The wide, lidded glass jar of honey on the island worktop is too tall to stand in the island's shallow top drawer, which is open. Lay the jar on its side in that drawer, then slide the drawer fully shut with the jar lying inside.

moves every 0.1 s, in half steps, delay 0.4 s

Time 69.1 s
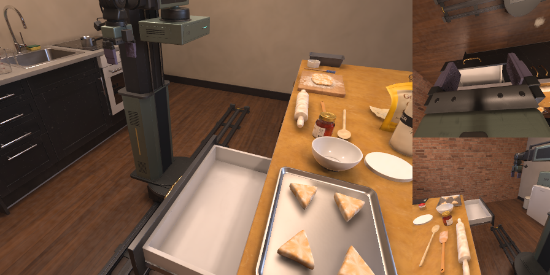C533 R422560465500600500538500592094e430511488

hold
R505500498498502499500
R510500496498506499500
R527500492494514498500
R547500485490524493500
R570498479487534490500
R586496476484542487500
R597494476484544482500
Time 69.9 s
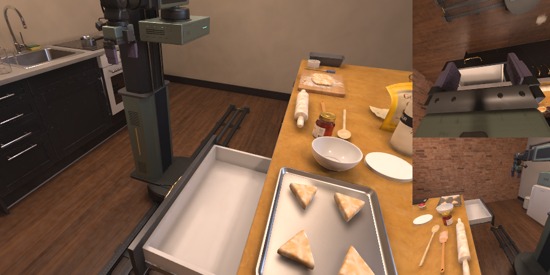C533 R425560464501600498543502590094e432511489

R603492476486546477500
R605490477488546473500
R604490479490546472500
R605488482493544471500
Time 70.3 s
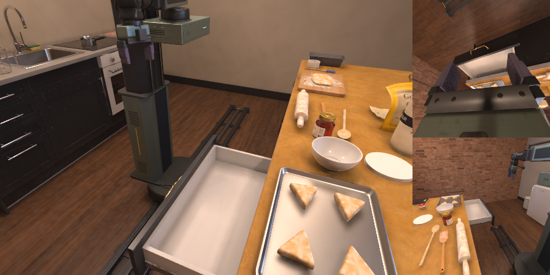C533 R443559459508599486568505573094e444511491

R609486483494544467500
R608484485498542464500
R609484490500542463500
R608482491506540461500
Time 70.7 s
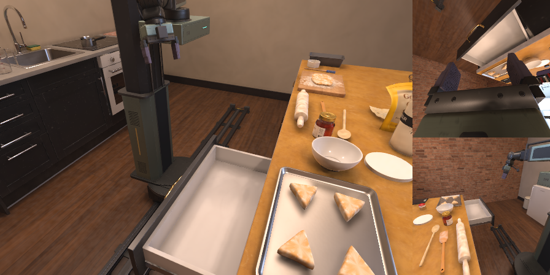C533 R466557454520595474589494545094e457511492

R609480494508540460500
R608480496511538459500
R607478498513538458500
R607476500516538457500
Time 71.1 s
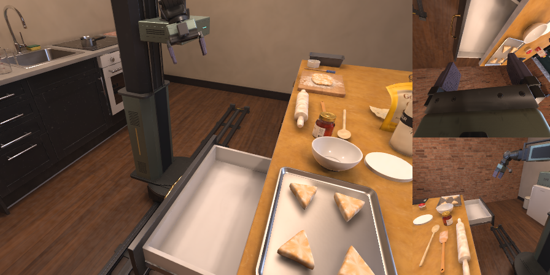C533 R490554452534588466594469515094e470511493

R606476501518536458500
R605476503522534457500
R602474504525534456500
R602474506527532457500
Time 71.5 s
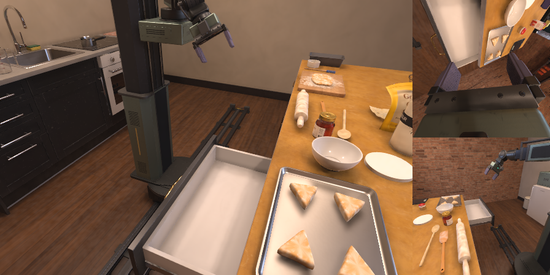C533 R513550451549579462580443483094e483511494

R601474508529532456500
R599474507534532456500
R597472506536530457500
R595472507538528457500
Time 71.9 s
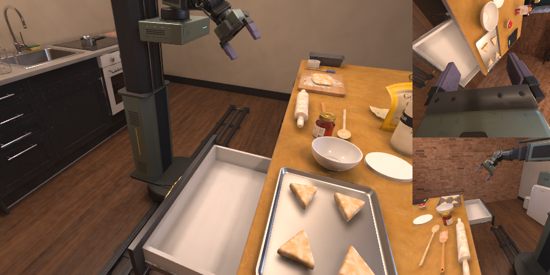C533 R536545452562569461551428453094e496511494

R595472507539528458500
R595472507542528457500
R592472509544526458500
R587472509546524459500
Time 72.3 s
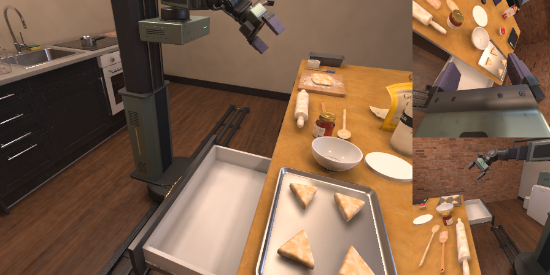C533 R557539454573557463514434426094e509511494

R586472508546524459500
R578476507543522464500
R565480506537516470500
R544484503527512477500
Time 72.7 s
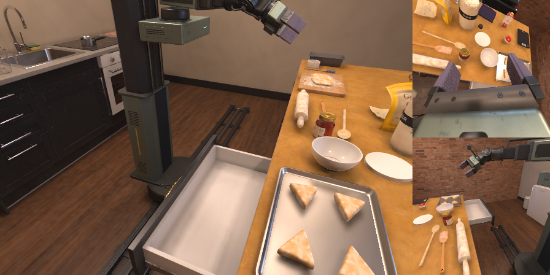C533 R577534456581546464480463409094e522511494

R526490500517508485500
R513494501
R504498500501500498500
hold
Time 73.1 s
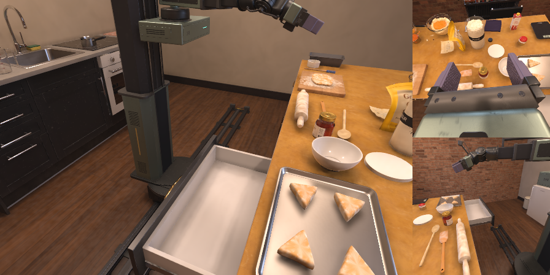C533 R591529457586537464463496407094e533511494

hold
hold
R500502500
R500508500e500508500
R500518500e500518500
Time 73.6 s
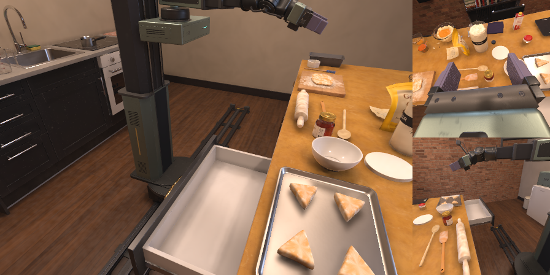C533 R593529457586536464462500408094e534511493

R500526500e500526500
R500532500e500532500
R500540500e500538500
R500548500e500542500
R500554500e503544499
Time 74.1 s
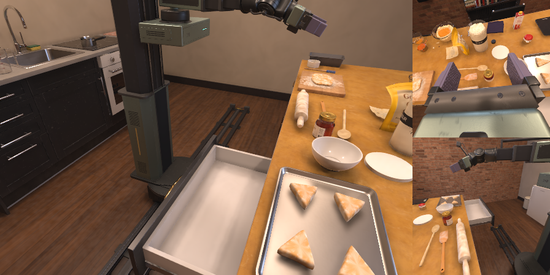C533 R593532457586536464462500408094e534515493

R500556500e503544499
R500554500e503544499
R500550500e500542500
R500550500e500544500
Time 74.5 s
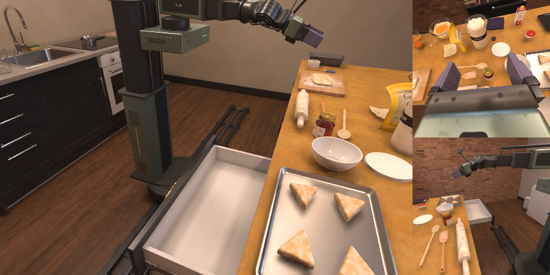C533 R593542457586537464462500408094e534524493

R500550500e500544500
R500550500e500544500
R500550500e500544500
R500550500e500544500
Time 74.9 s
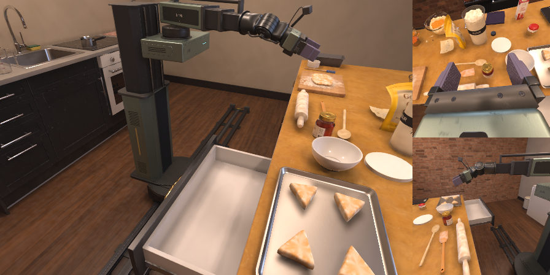C533 R593552457586538464462500408094e534534493

R500550500e500542500
R500550500e500544500
R500550500e500544500
R500550500e500544500
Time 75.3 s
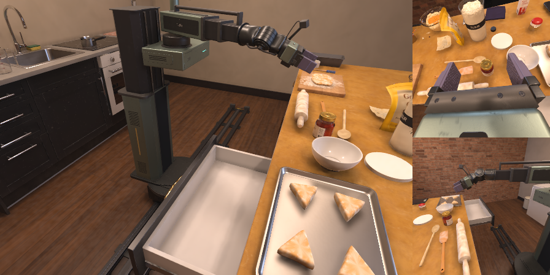C533 R593562457586538464462500408094e534544493

R500550500e500544500
R500550500e500542500
R500552500e500544500
R500550500e500544500
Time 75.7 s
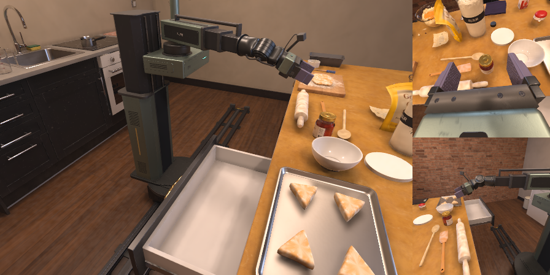C533 R593572457586538464462500408094e534554493

R500550500e500544500
R500550500e500544500
R500550500e500544500
R500548500e500542500
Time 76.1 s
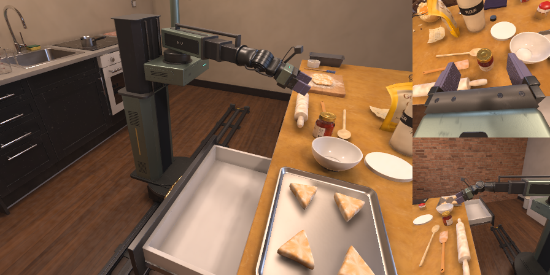C533 R593582457586538465462500408094e534564493

R500550500e500542500
R500550500e500544500
R500548500e500542500
R500540500e499542502
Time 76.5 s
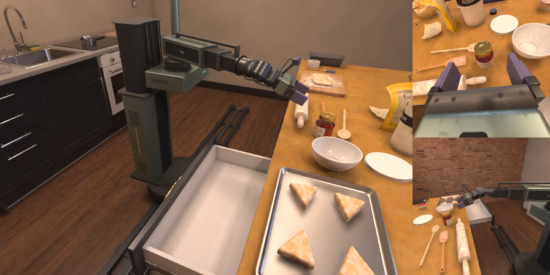C533 R593592457586537464462500408094e534574493

R500532500e497538501
R500522500e499524502
R500512500e500512500
hold
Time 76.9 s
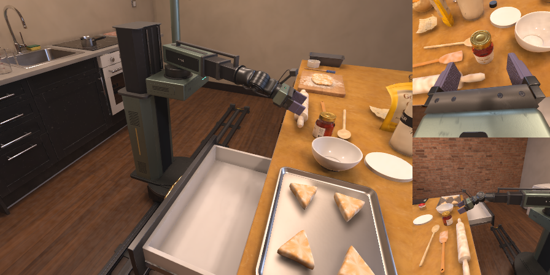C533 R593602457586536464462500408094e534584493

hold
R505498498
R512500497
R524502490
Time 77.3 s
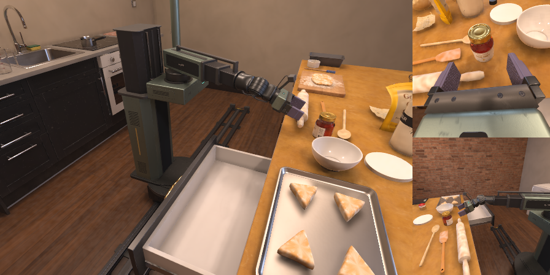C533 R593605457586536464462500408094e534587493

R534506486501500503500
R540512482504500506500
R540516482505500509500
R540518482504500510500
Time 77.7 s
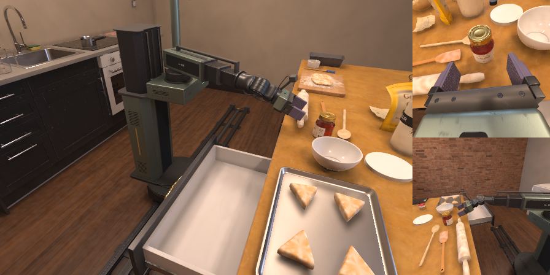C533 R596605456586536464462500408094e537587492

R539520484505500513500
R539524484505500515500
R537524483506500516500
R534522486507500514500
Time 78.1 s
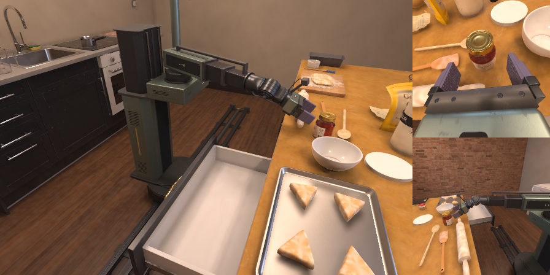C533 R605608452584542465462500408094e546587487

R529520488505500513460
R521516492504500510460
R513510495502500505460
R505504498501500503500
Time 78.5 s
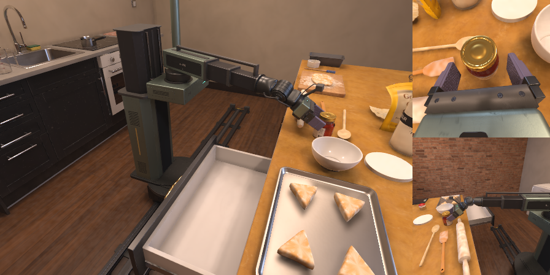C533 R613613449579553468462500408094e557587482

R500500500500500500460
R500500500500500500460
R500500500500500500490
R500500500500500500490
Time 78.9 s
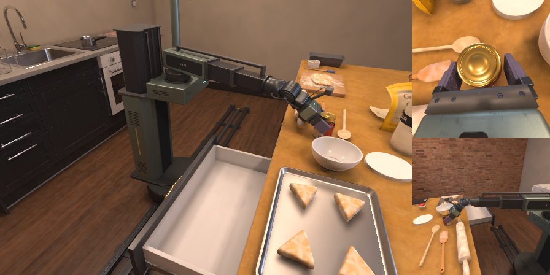C533 R616615448576557469462500408069e561587480

R500500500500500500490
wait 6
R500496500
R500482500e499482502
R499464502e499466502
R497450501e497458503
R497442501e494456504
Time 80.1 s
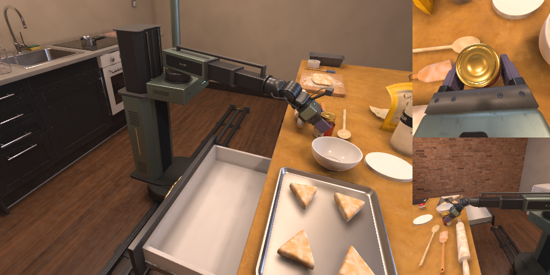C533 R616615448576558469462500408070e561587480

R497442501e495456502
R497450501e497456501
R500464500e503462499
Re503482499
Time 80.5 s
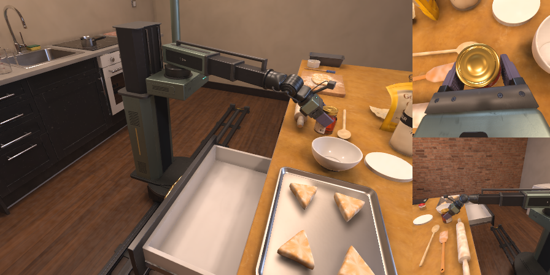C533 R616606448576557469462500408070e561578480

hold
hold
hold
hold
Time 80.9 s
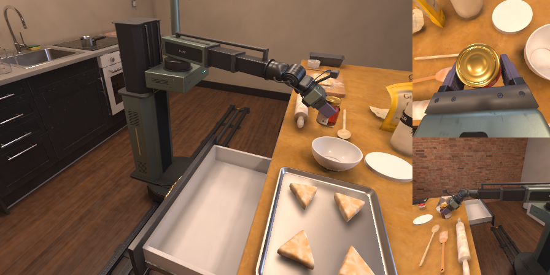C533 R616599448576558469462500408070e561570480

R490498504
R479498508
R456498516
R435500525
R414498529
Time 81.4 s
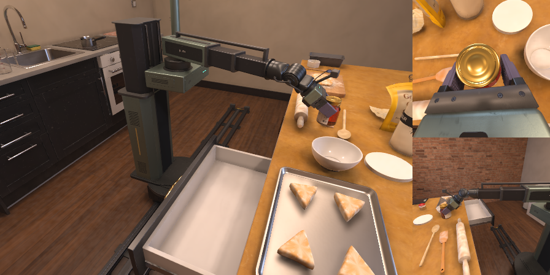C533 R616599448576558469462500408070e560571481

R402498530
R396500525
R395500518
R393502511499500502500
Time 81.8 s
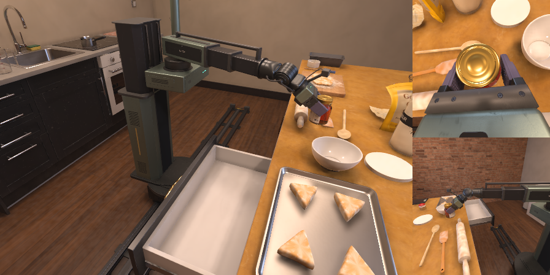C533 R605599452576558469462500408070e548571486

R390506503500500504500
R390518493506500511500
R395530482508502521500
R402540474512502529500
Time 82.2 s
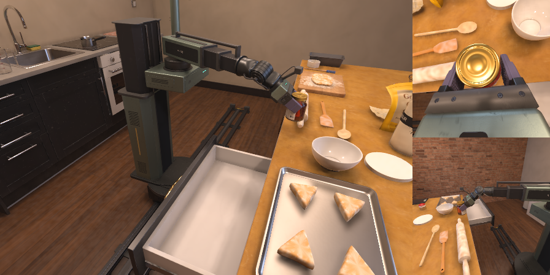C533 R582599456576558469462500408070e527571492

R411544469516500535500
R421546462516500539500
R427544458517500542500
R432538456517500542500
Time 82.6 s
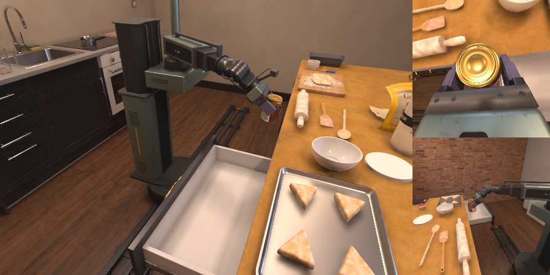C533 R559604454568567471462500408070e511571489

R434534450517502542500
R438528446517502542500
R442522443517500542500
R444514442517500542500
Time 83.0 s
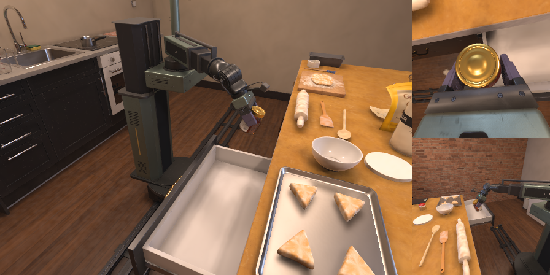C533 R542613446546587481462500408070e508571476

R446508438517500542500
R449502437517500542500
R451498436518500540500
R454490435518500540500
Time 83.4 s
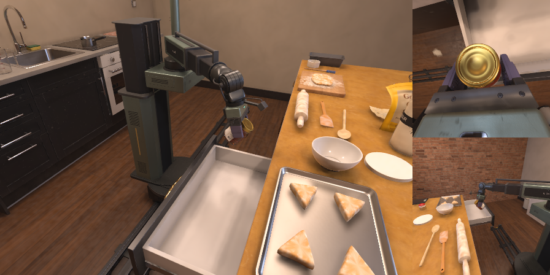C533 R528619435517598493462500408070e510571459

R457484432517500542500
R459480433515500541500
R463474434516500539500
R467472440515500537500
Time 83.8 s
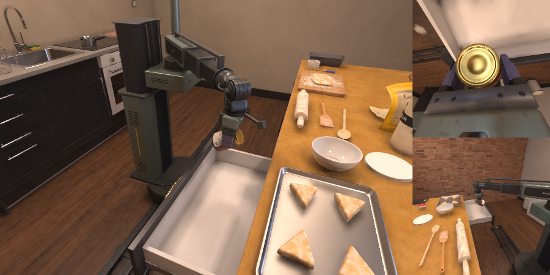C533 R517619421487599506462501408070e514571439

R472474449511500531500
R480480465508500521500
R491488481505502513500
R498494490
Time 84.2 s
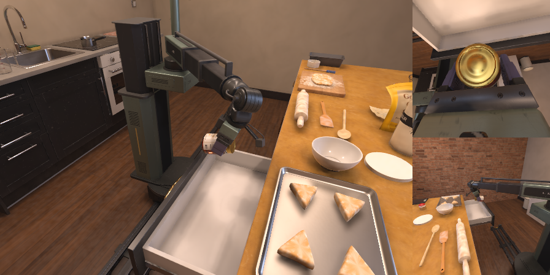C533 R508614407459589518462500408070e520571421

hold
hold
hold
R502500501
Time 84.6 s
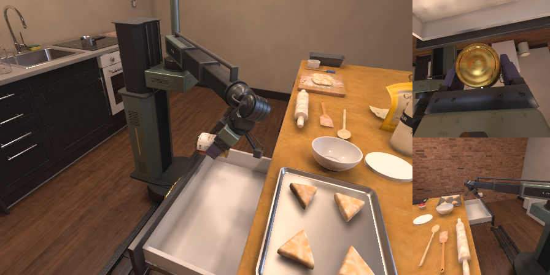C533 R504611401448582522461500408070e521571414

R502508501e504512500
R500520500e503524499
R500532500e503534499
R500540500e500540500
R500548500e499544502
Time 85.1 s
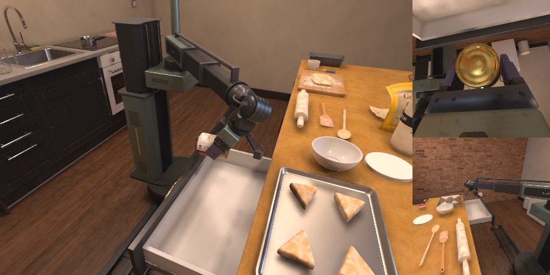C533 R505612401448582522461500408070e521572414

R500552500e497544501
R500552500501500503500e499544502
R502552501e500542500
R502550501e502544501
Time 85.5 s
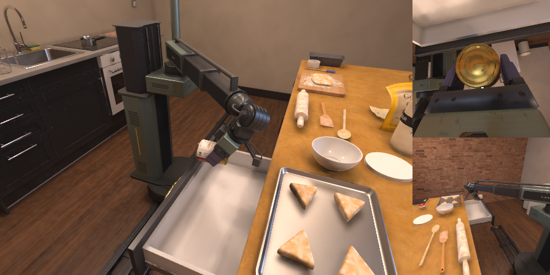C533 R504620401448582522461500408070e521580414

R500548500e502542501
R500548500e500544500
R500550500e500542500
R500550500e500542500
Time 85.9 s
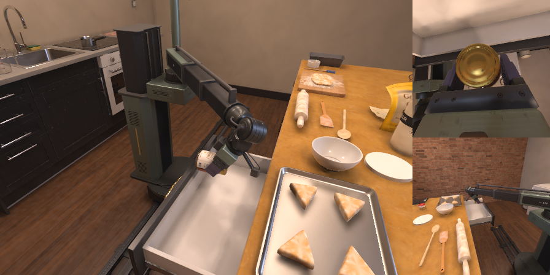C533 R505631401449583522461500408070e521590414

R500548500e502544501
R502550501e502542501
R502550501e502544501
R500550500e500542500
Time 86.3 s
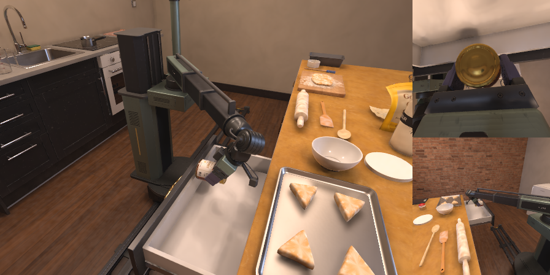C533 R504641401448583522461500408070e521600414

R500550500e500544500
R500548500e500544500
R500546500e502544501
R500538500e505544498
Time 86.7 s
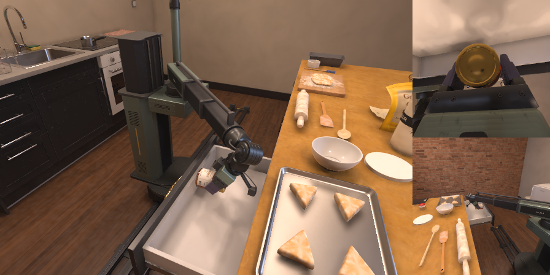C533 R504651401448583522461500408070e521610414

R502528501e505534498
R502514501e502518501
Re500504500
hold
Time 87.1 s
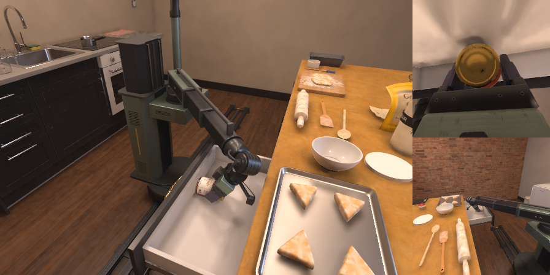C533 R504660401447582522461500408070e521620414

hold
R500498500500500500500
hold
hold
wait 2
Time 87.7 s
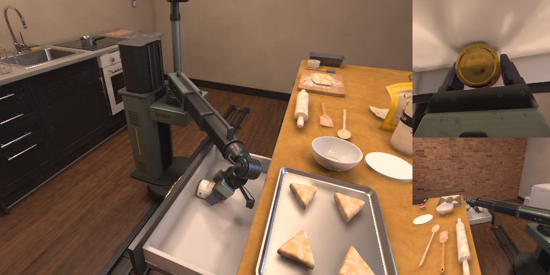C533 R504662401447582522461500408070e521622414

R500500500500500500524
hold
hold
hold
hold
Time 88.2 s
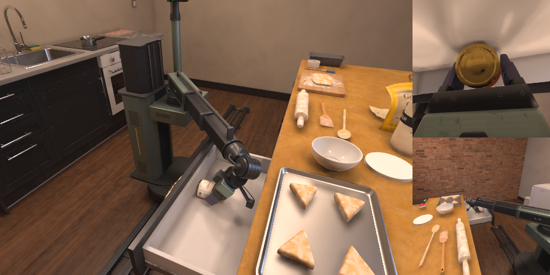C533 R504662401447582522461500408070e521622414

hold
hold
hold
hold
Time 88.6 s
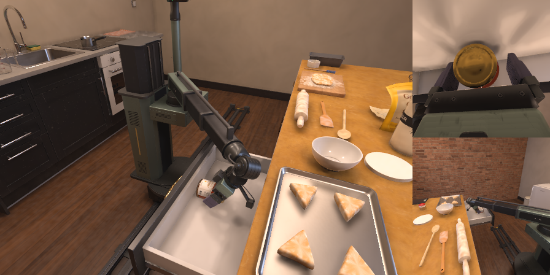C533 R504662401447582522461500408094e521622414

R500490500e503492499
R500474500e503476499
R500466500e503466499
R500470500e503470499
R500484500
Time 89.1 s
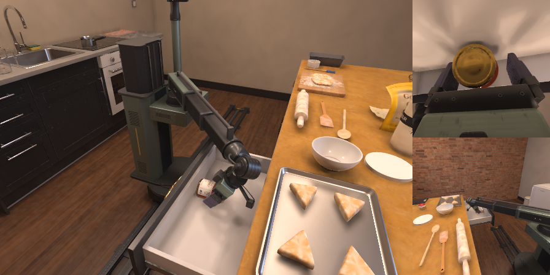C533 R504661401447582522461500408094e521621414

hold
hold
R500508500498500495500
R500516500495500487500
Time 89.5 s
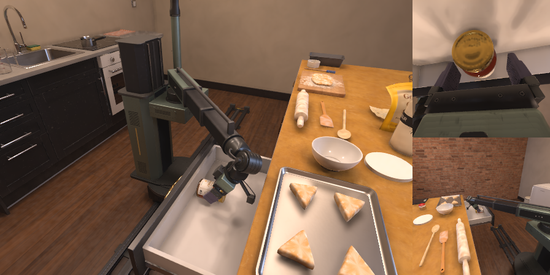C533 R504655401447582522461500408094e521615414

R500526500488500473500
R500534500483500458500
R497532501480500450500
R500526500477500447500
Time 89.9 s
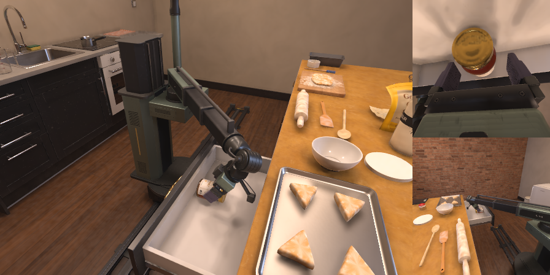C533 R505656401450584521461500408094e520615414

R500516500476500444500
R500504500475500442500
R503492499474500443500
R508482497476500444500
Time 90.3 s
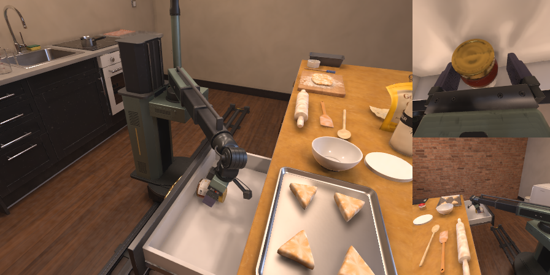C533 R504663401478597510461500408094e506615421

R518470493477500442500
R524458489477500442500
R524446489477500442500
R522436490474500443500
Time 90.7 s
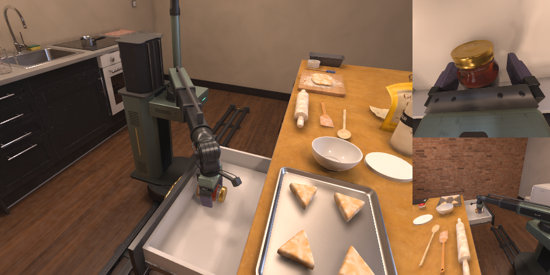C533 R505663401520598491461500408094e488615430

R514428493476502444500
R501422498478502445500
R477422503478500449500
R454426511480500455500
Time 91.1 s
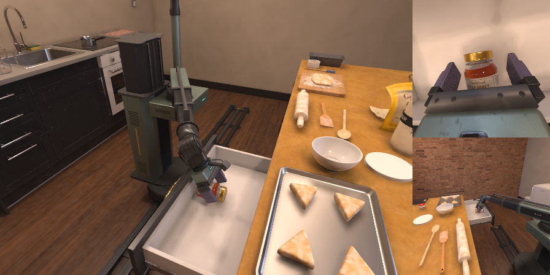C533 R510653398558578476461501408094e477615436

R429440518484500465500
R412458523490500476500
R400478525
R396498525
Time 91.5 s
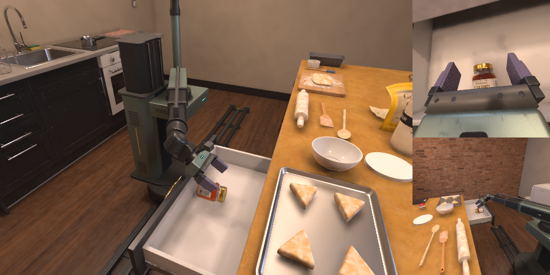C533 R508638399582546465461501408094e464615441

R399522522503500512500
R412544519511500526500
R438564513518498540500
R465578507522498551500
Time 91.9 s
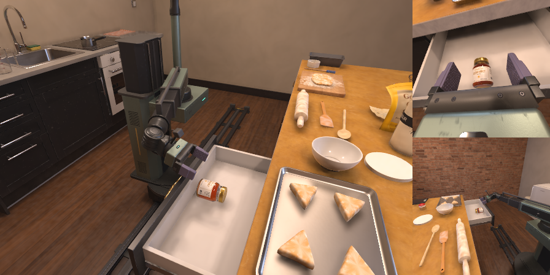C533 R488630403587531463461501408094e445615447

R484578502522500551500
R494566500521500548500
R500546500516500535500
R503526499508500521500
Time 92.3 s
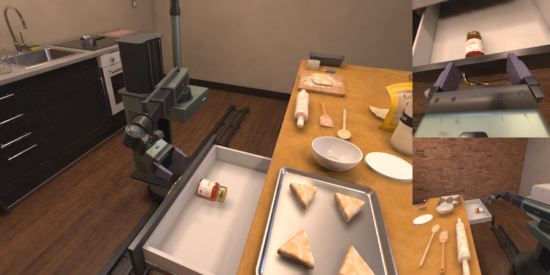C533 R472641407578553467461500408094e439615447

R502512501
R500504500501500503500
hold
hold
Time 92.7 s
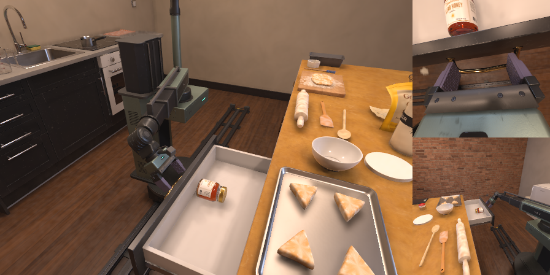C533 R471653407559577475461501408094e445615444

R505500498
R513500495
R521500492
R527500488
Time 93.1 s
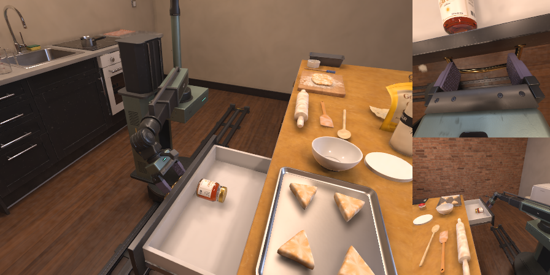C533 R471654407557579476461500408094e446615444

R537500483
R553500477
R570500469
R583500463
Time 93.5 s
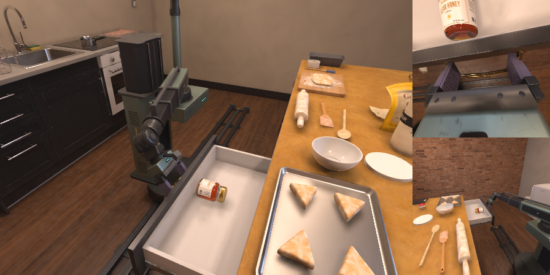C533 R475654405557579476461501408094e449615442

R588500461
R590498462
R590498462
R588500461
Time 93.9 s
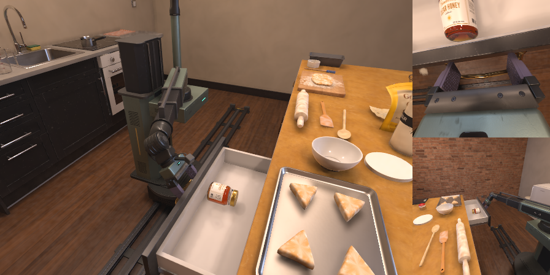C533 R489654399557579476461501408094e461615436

R587500463
R587500463
R589500464
R587500463
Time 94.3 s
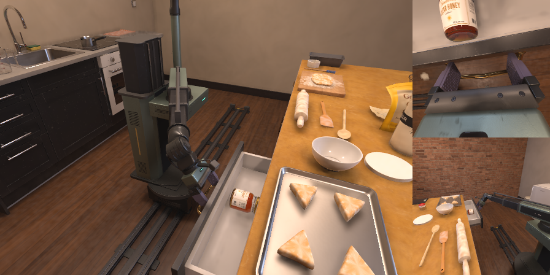C533 R508654391557579476461500408094e477615428

R579500466
R569500471
R556498476
R545498482
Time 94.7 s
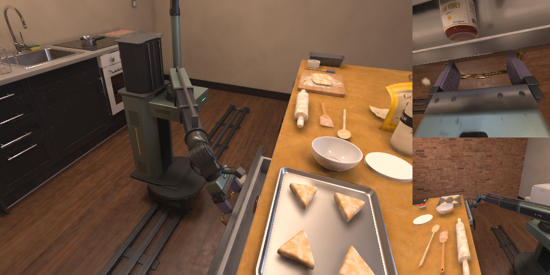C533 R527654383557579476461500408094e494615420

R534500486
R527500488
R517500492
R510498496
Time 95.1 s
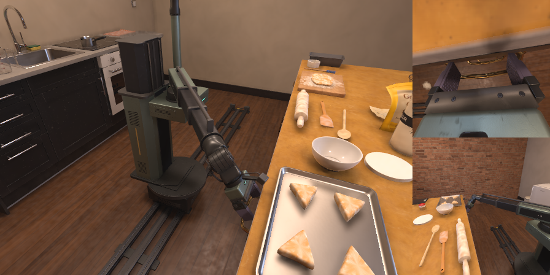C533 R540654378557579476461500408093e505615414

hold
hold
R497500501
R484500506
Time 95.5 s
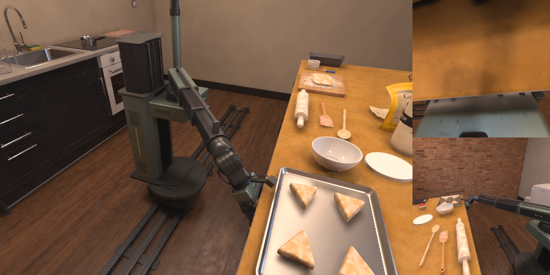C533 R543654376557579476461501408094e508615412

R461498516
R442498523
R434500527
R436500529
R436500529
R439500526
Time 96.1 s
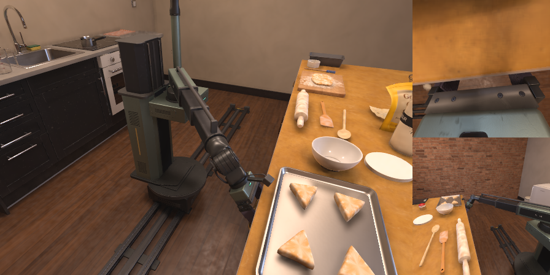C533 R538654379557579476461500408094e502615416

R453500519
R471500512
R487500505
hold
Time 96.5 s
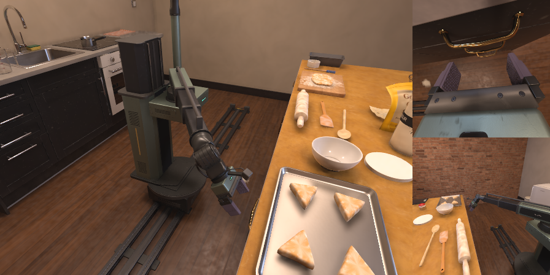C533 R523654385557578476461500408094e489615422

R500500500
hold
hold
hold
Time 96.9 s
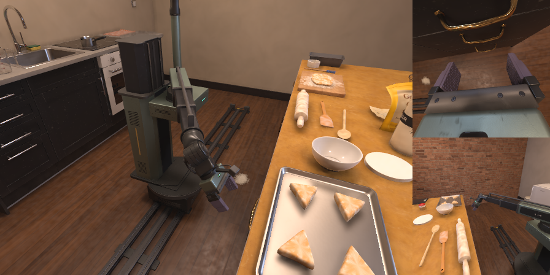C533 R518654387557578476461500408094e486615424

hold
hold
hold
hold
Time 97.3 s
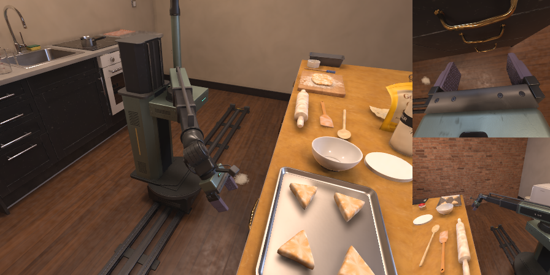C533 R518654387557579476461500408094e486615424

hold
hold
hold
hold
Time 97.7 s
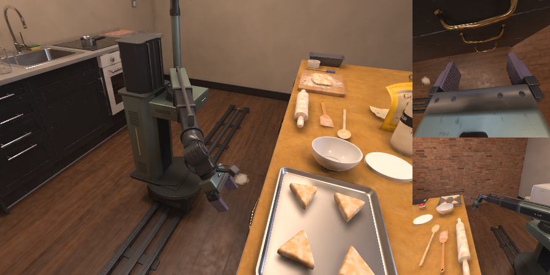C533 R518654387557579476461500408094e486615424

done
